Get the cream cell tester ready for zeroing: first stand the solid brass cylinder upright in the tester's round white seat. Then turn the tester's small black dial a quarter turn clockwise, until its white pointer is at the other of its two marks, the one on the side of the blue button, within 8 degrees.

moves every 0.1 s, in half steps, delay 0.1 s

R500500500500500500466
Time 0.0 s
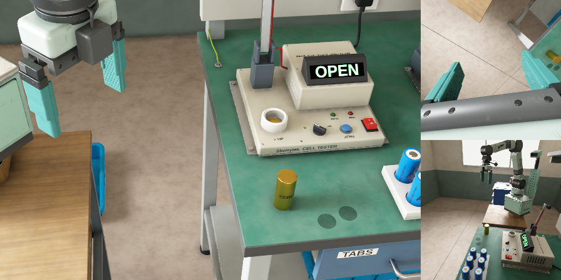C545 R464612371500600500559500581094e398538417

R510506504500490500500
R527516511500474500500
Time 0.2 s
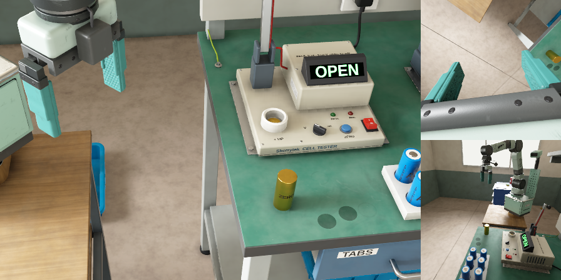C545 R464612371500600500559500581090e398538417

R553532522500464500500
R576546531500460500500
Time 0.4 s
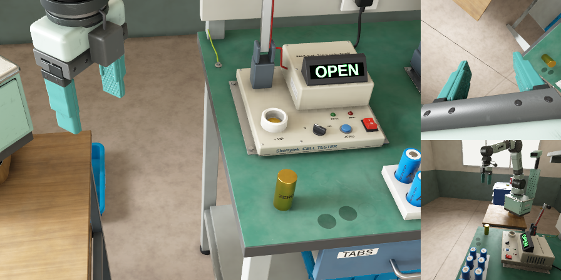C545 R469615373500600500547500589060e401540415

R590556534500460500500
R596560538500458500500
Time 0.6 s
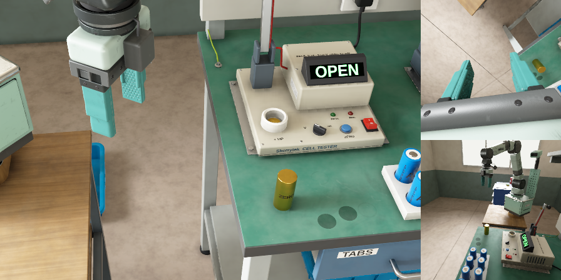C545 R476620376500600500537500593060e404541414

R594558538500460500500
R596560538500458500500
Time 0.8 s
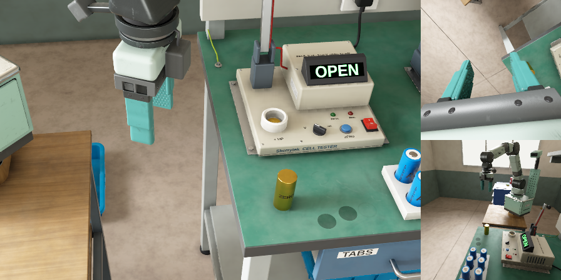C545 R488627381499600500519500598060e416548411

R594558536500460498500
R594558538500460498500
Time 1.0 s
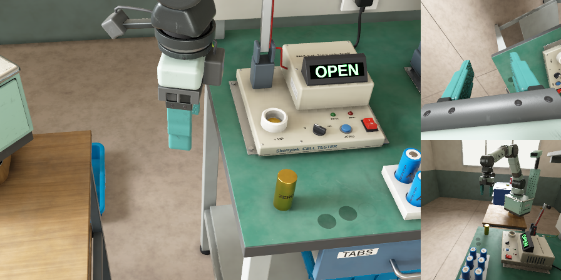C545 R495632383499600500508500600060e420551411

R598558537500460498500
R594558536500460498500
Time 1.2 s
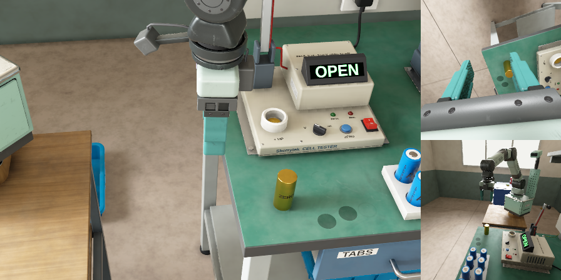C545 R505638387500600500494500600060e427557410

R594560538500460500500
R594560536500460500500
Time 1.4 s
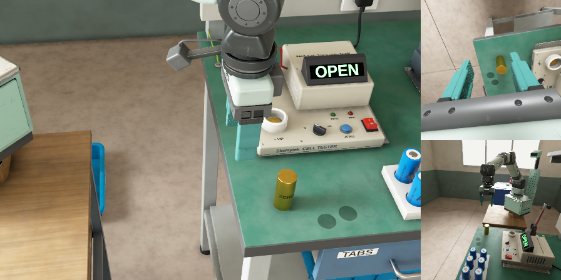C545 R515644391500600500479500598060e435565409

R586566532500460498500
R571574527500460498500
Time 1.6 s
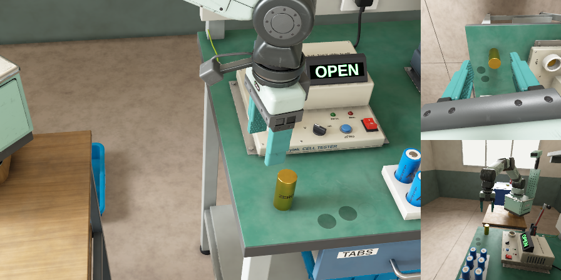C545 R526652395500600500462500592060e447581410

R549568520500462498500
R529558511500460500500
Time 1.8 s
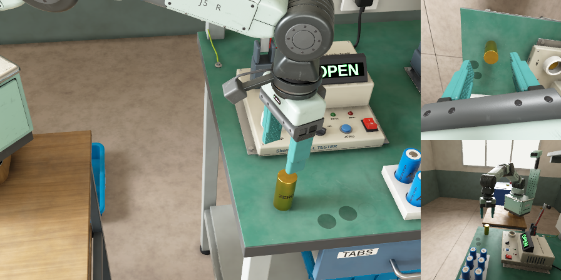C545 R531658397500600500452500588060e450586411

R512532501500470498500
R502514500
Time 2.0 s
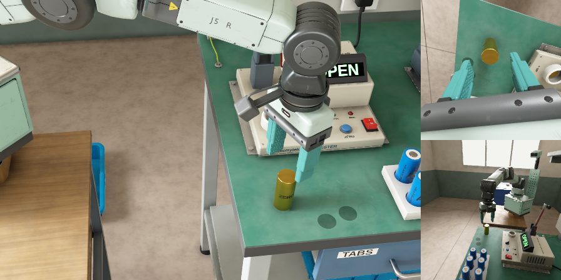C545 R533663398499600500441499580060e453593412

R500502500
R500500500500500500500
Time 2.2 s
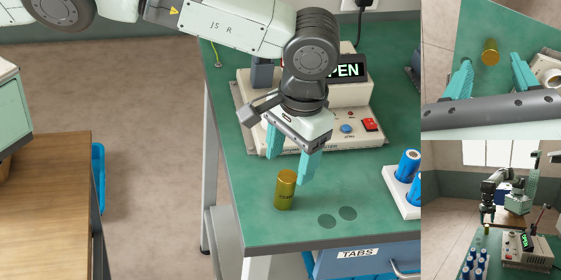C545 R533664398500600500438500579060e454594411

hold
hold
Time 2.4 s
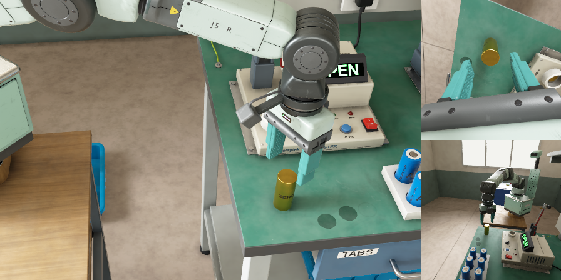C545 R533664398500600500438500578060e454594411

R500508500
R500520500
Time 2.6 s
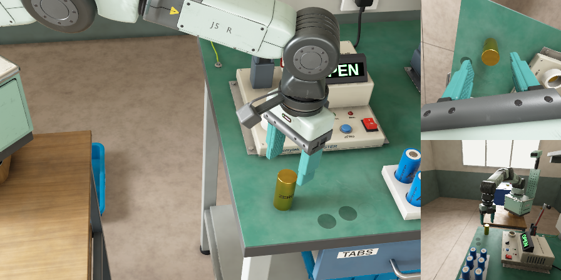C545 R533664398500600500438500579060e454594411

R500540500
R500554500
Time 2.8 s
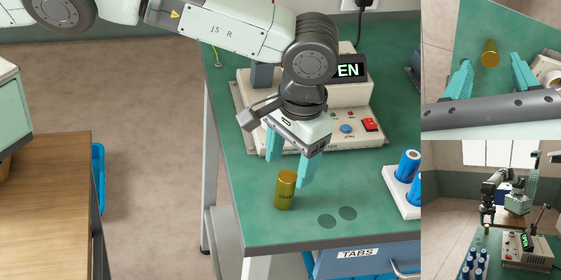C545 R533667398500600500438500579060e454594411

R500554500
R500540500
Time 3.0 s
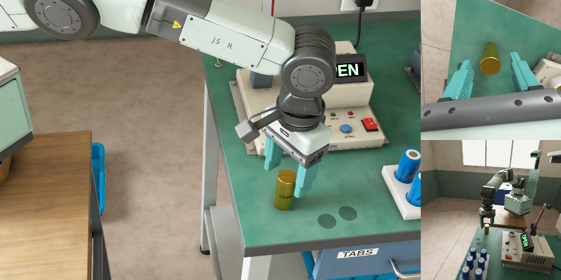C545 R533673398500600500438500579060e454596411

R500522500
hold
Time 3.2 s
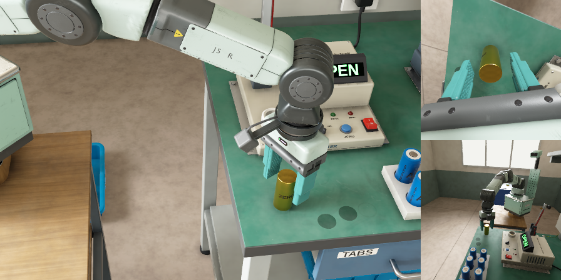C545 R533676398500600500438500579060e455598411

hold
R500500500500500500462
hold
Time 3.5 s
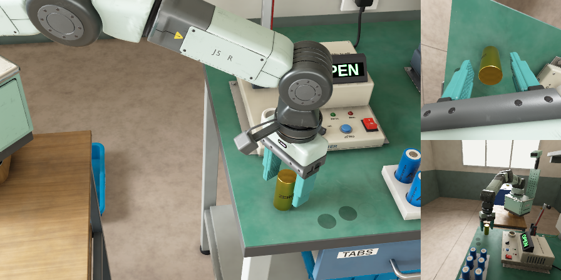C545 R533677398500600500438500579060e455599411

hold
hold
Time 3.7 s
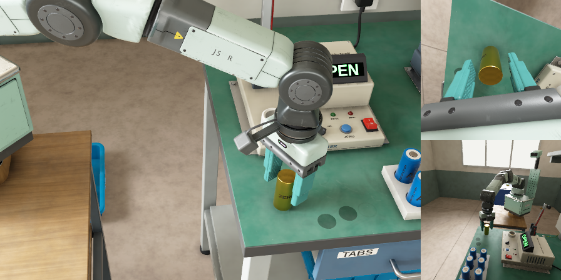C545 R533677398500600500438500579047e455599411

hold
hold
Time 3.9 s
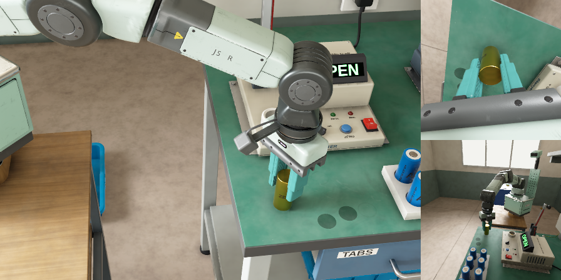C545 R533677398500600500438500579032e455599411

hold
R500486500
R500466500
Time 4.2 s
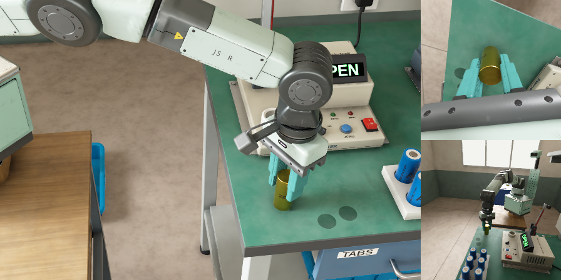C545 R533677398500600500438500579032e455599411

R502434510500496500500
R501406526500490500500
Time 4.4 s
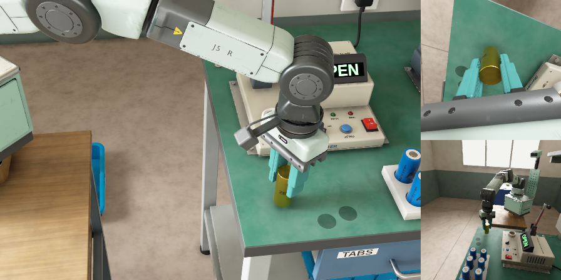C545 R533673398500600500438500578032e455598411

R499414556500486500500
R496444588500484500500
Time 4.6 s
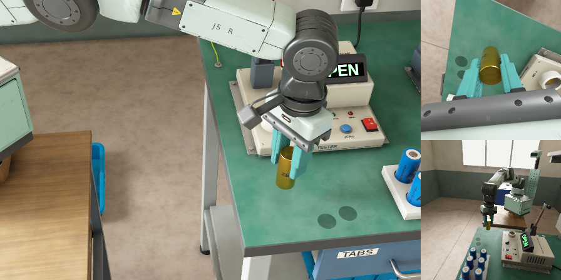C545 R533663401500600500435500576032e454594412

R495478614500484500500
R496490620500484500500
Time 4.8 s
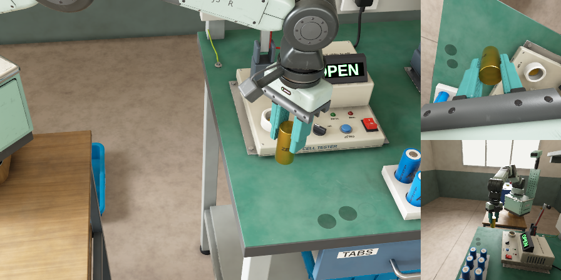C545 R533659412500600500431500572032e453589416

R495496616500486500500
R495500612500486500500
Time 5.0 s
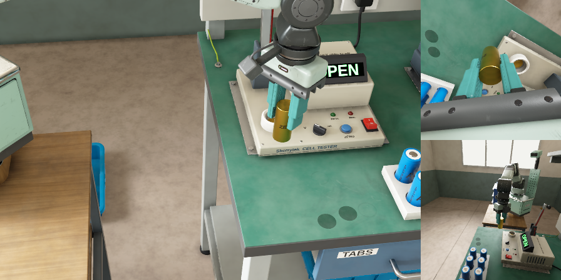C545 R532659424500600500427500568032e452585421

R498502590500484500500
R499512558500484500500
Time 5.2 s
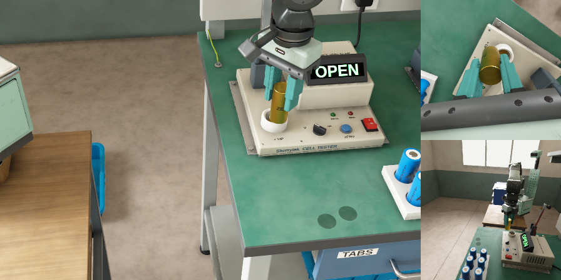C545 R532659435500600500423500564032e453584427

R499512528500490500500
R499506512
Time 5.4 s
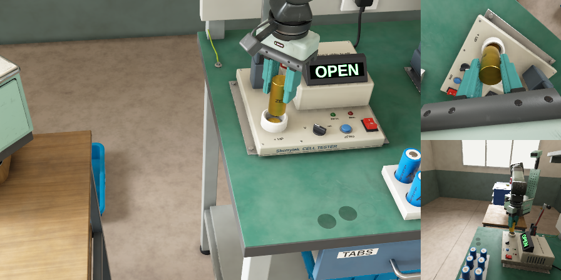C545 R532661440500600500420500560032e453584430

hold
hold
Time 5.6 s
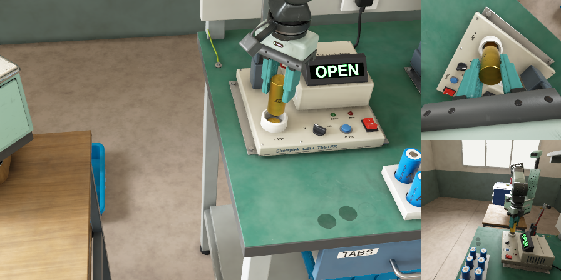C545 R532662441500600500420500559032e453584431

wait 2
R500506500
R500518500
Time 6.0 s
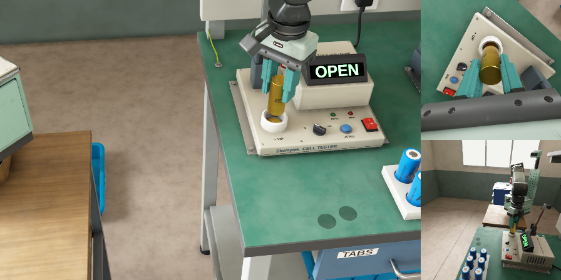C545 R532662441500600500420500559032e453584431

R500528500
R500526500
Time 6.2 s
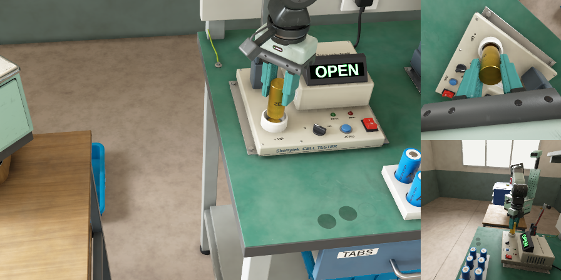C545 R532664441500600500420500559032e453585431

R500522500
R500516500
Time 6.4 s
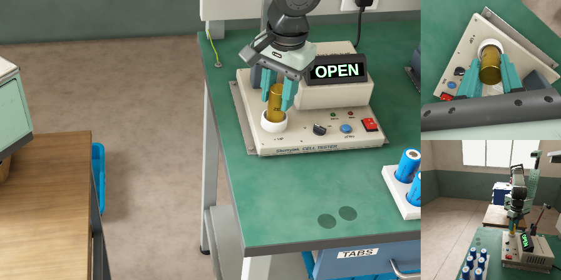C545 R532667441500600500420500559032e454586431

R500508500
hold
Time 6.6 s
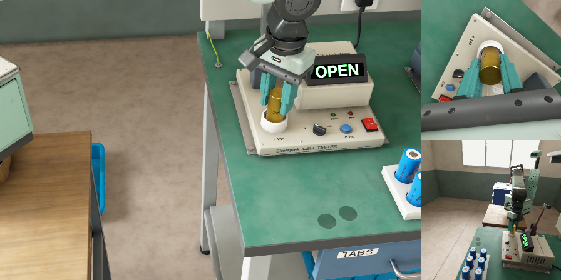C545 R532669441500600500420500559032e454587431

hold
R500502500500500500513
hold
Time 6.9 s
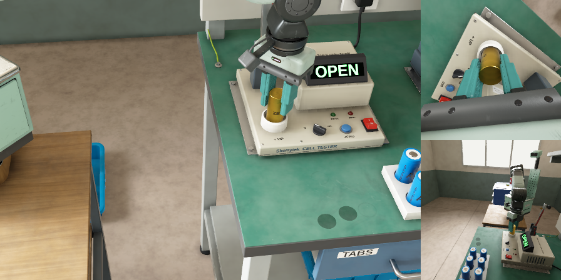C545 R532669441500600500420500559032e454587431

hold
hold
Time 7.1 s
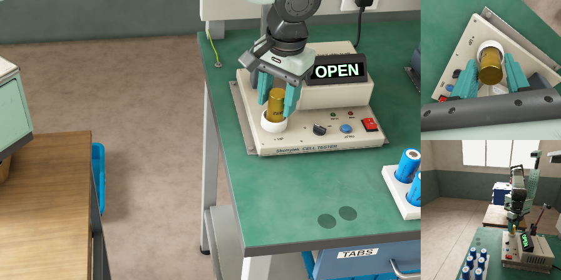C545 R532669441500600500420500559045e455587431

R500490500
R500472500
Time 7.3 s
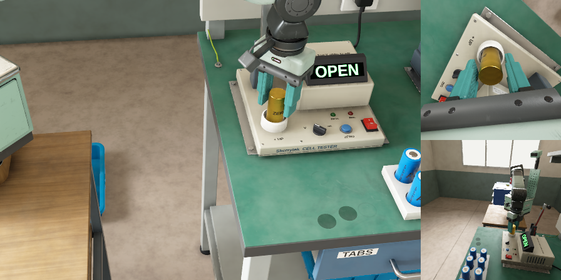C545 R532669441500600500420500559045e454587431

R504446500506500496500
R510422498514500489500
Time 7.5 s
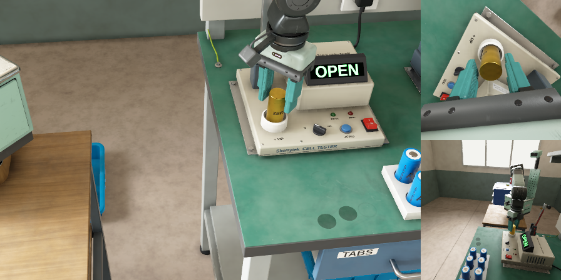C545 R532665441500600500420500559045e454586431

R533424482519500485500
R562456465523498485500
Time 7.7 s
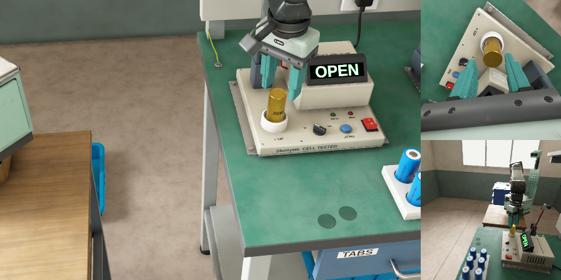C545 R534656440505600506420500559045e452582429

R576504456523500485500
R577546466523500483500
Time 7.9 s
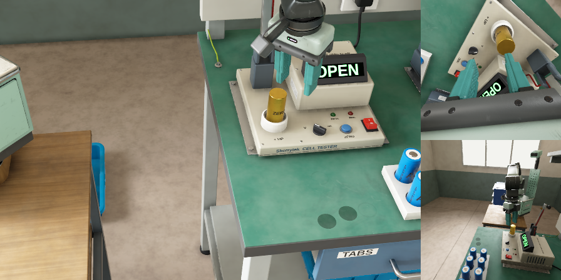C545 R541653436510598514419500559045e453585425

R560576491521500483500
R541588510521500483500
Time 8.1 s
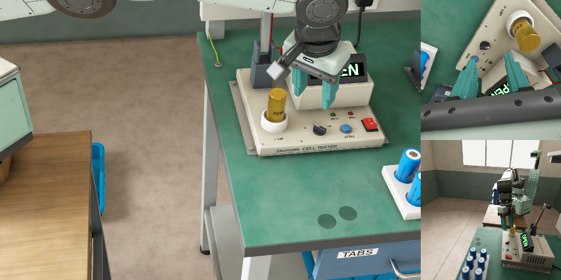C545 R548659433516596522419500559045e457595422

R525582519517500487500
R515566515
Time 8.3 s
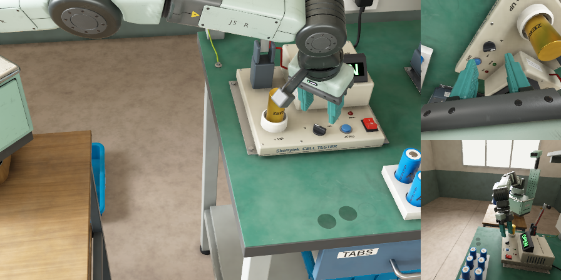C545 R552668435521593529419500559045e458602420

R509546514
R506532508
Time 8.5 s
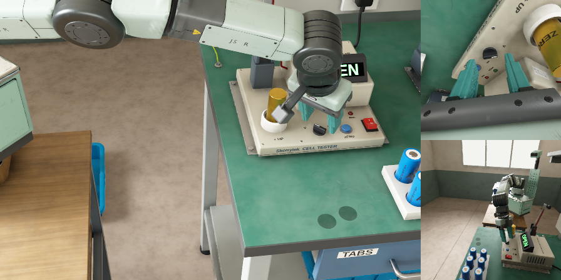C545 R553674437522592531419500559045e459606419

R504520504
R502510502
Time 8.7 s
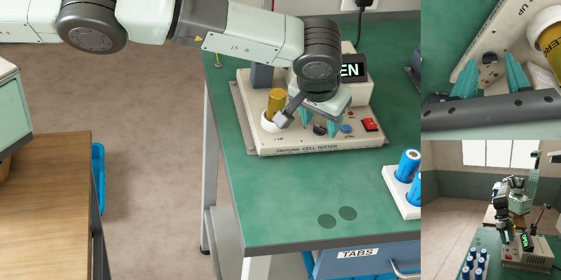C545 R554677437522592531419500559045e460609420

hold
hold
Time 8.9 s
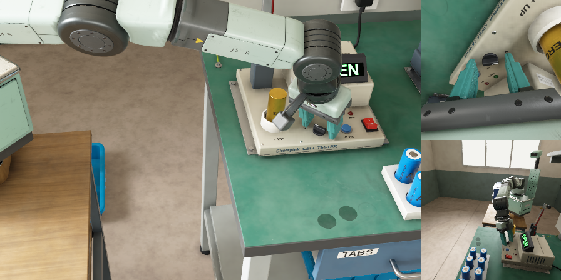C545 R554678437522593531419500559045e460610421

hold
R500500500500500500460
R500500500500500500460
R500500500500500500460
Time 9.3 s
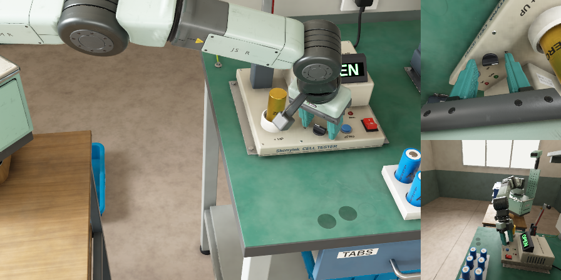C545 R554678437522593531419500559045e460610421

R500500500500500500465
hold
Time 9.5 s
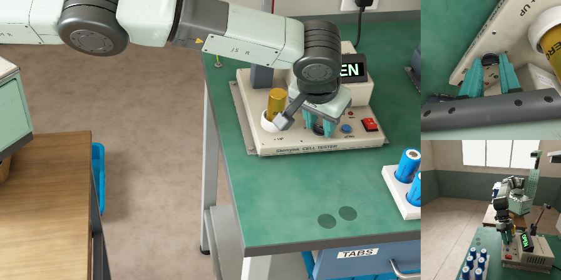C545 R554678437522593531419500559025e460610421

hold
R500500498498506500500
R500500498496516502500
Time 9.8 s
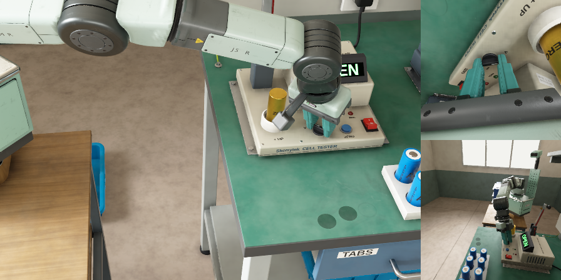C545 R554678437522593531419500559025e460610421

R500500498492526506500
R500500498490532508500
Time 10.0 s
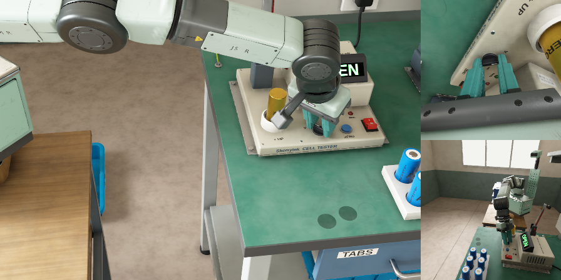C545 R554678437523593529422500563025e460609421

R500500498490538510500
R500500498492540508500
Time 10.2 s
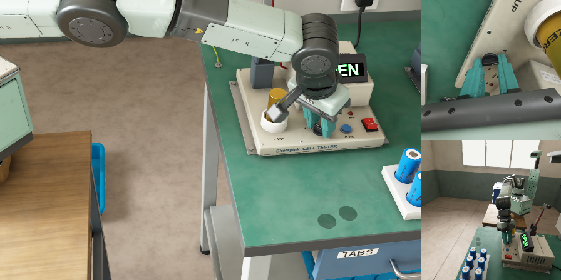C545 R554678437524594524429500571025e460607423

R500500498494540506500
R500500498498540504500
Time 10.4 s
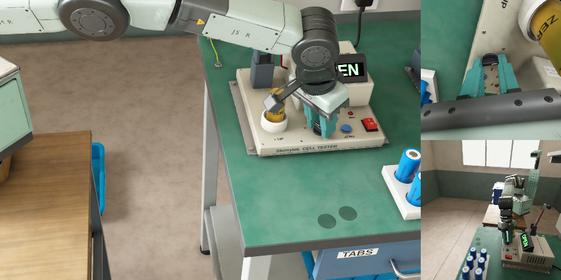C545 R554678437524595518440500580025e460606425

R500498498498542502500
R498498498498542502500
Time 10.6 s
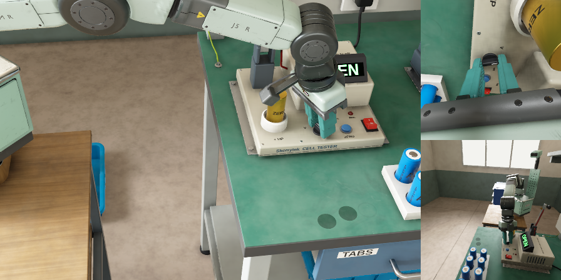C545 R554678437525596514452500588025e460604427

R498498498498542502500
R498498498500542500500
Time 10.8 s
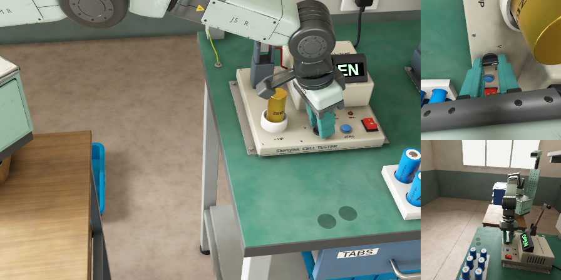C545 R554678437526596510466500594025e459602429

R498498498500540500500
R498498498498542500500
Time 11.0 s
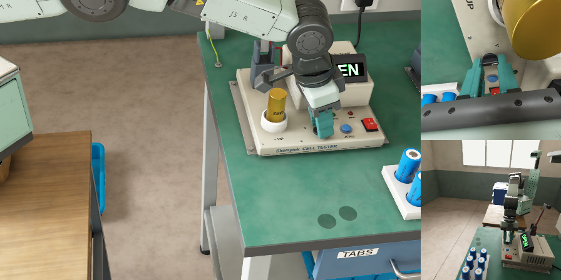C545 R554678437527596506480500598025e459601431

R498498498498542502500
R498498498500542502500
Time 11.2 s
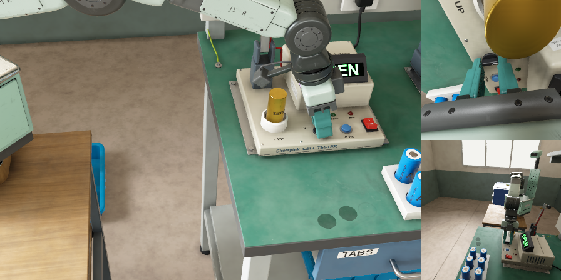C545 R554678436528596502495500600025e459600433

R498498498500542502500
R498498500500542502500
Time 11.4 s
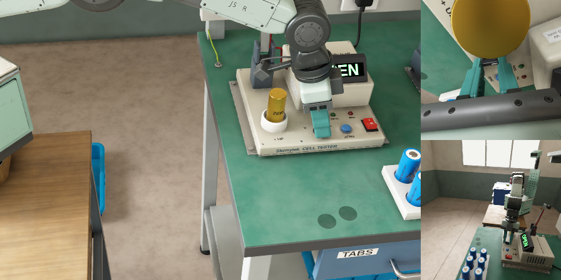C545 R554678436528596498510500600025e459600435

R498498500500542502500
R498498500498542500500
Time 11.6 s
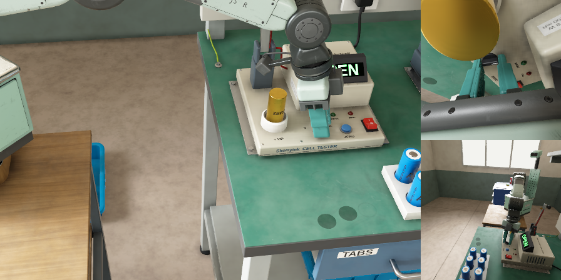C545 R554678436527596494524499597025e459601437

R498498500498540500500
R498498500500534502500
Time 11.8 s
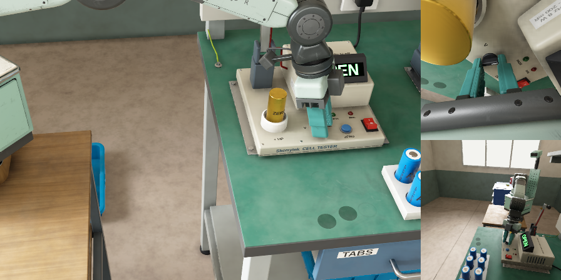C545 R554678436526596490539499592025e460602440

R498500500500528502500
R498500500500520502500
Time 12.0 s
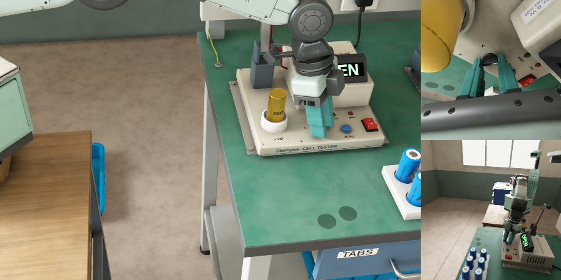C545 R554678436524596486550500586025e460604441

R498500502500512500500
hold
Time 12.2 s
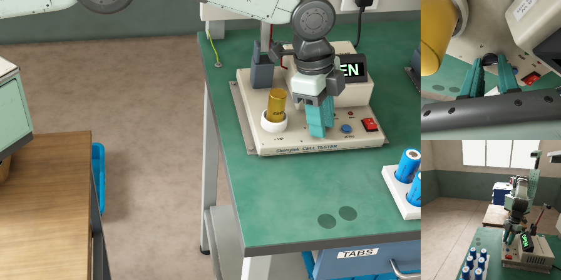C545 R554678435523596485557500582025e460606442

hold
R498500502500500502515
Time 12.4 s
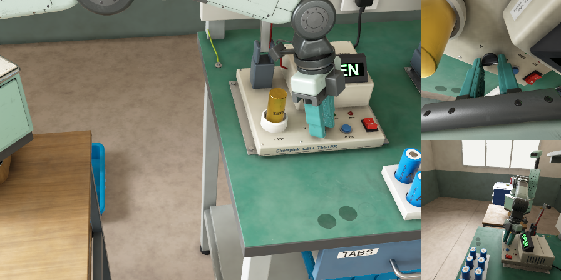C545 R554678435523596484559500581025e460606442

hold
hold
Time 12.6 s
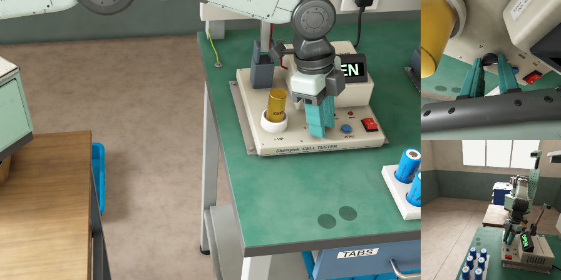C545 R554678435523596484559500581026e460607442

hold
R500496500
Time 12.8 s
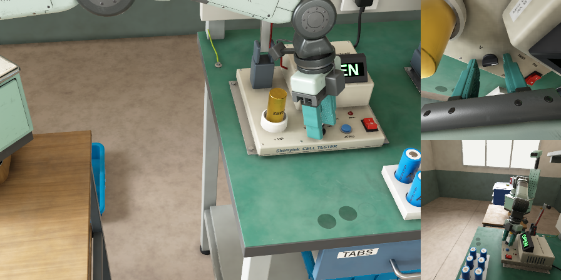C545 R554678436522596484559500581040e460607442

R498480500
R496456500
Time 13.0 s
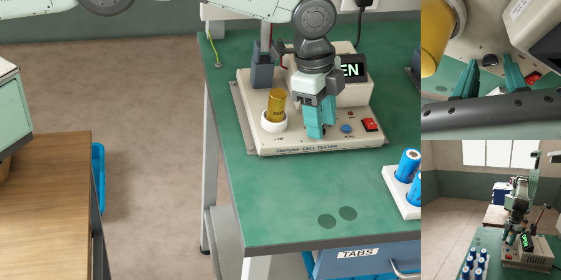C545 R554678436522596484559500581040e460607442

R490426492
R481406485
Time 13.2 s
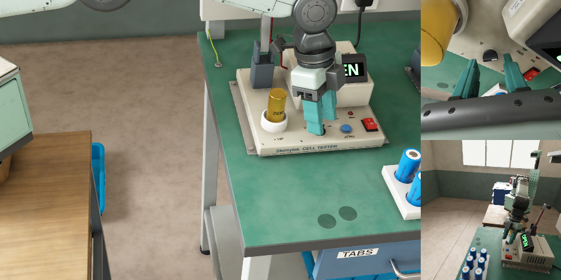C545 R553674436522596484559500581040e460604442

R475400477
R473408475500500500500
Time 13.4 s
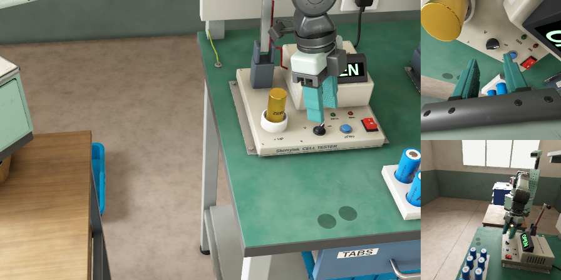C545 R552664434522596484559500581040e458596442

R479428477
R485450485
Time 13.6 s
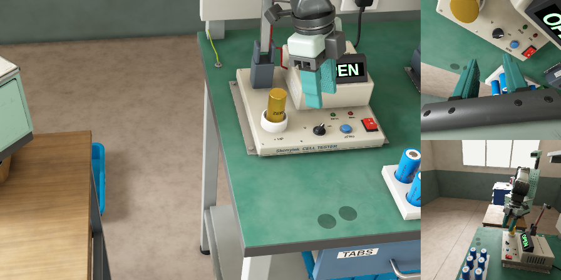C545 R549654432522596484559500581040e455588441

R492478494
R498492498
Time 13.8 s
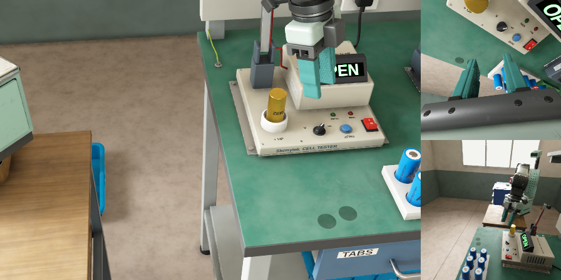C545 R547649430522596484559500581040e453584440

hold
hold
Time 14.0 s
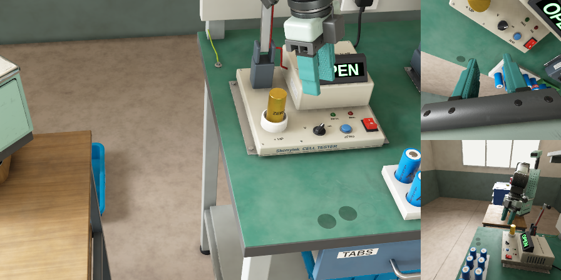C545 R547648430522596484559500581040e453583440

hold
R500500500
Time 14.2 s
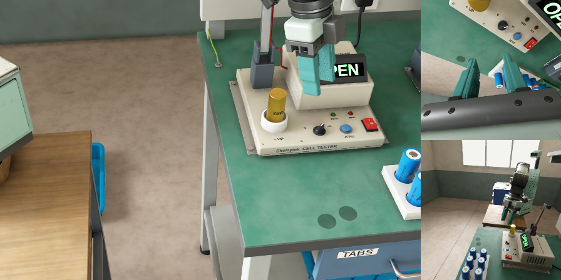C545 R547648430522596484559500581040e453583440

hold
hold
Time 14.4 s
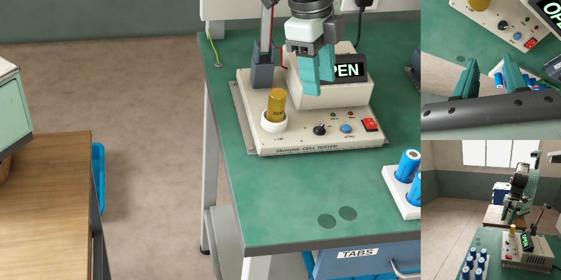C545 R547648430522596484559500581040e453583440

hold
hold
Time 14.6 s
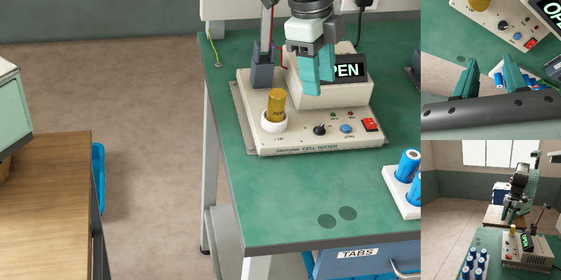C545 R547648430522596484559500581040e453583440

hold
hold
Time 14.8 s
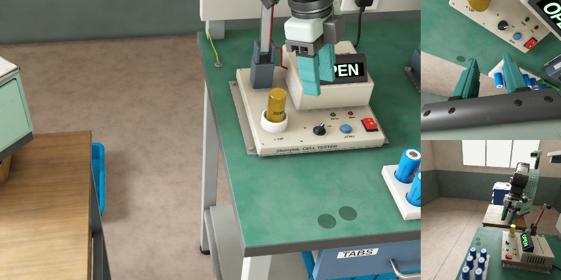C545 R547648430522596484559500581040e453583440

hold
hold
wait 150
done
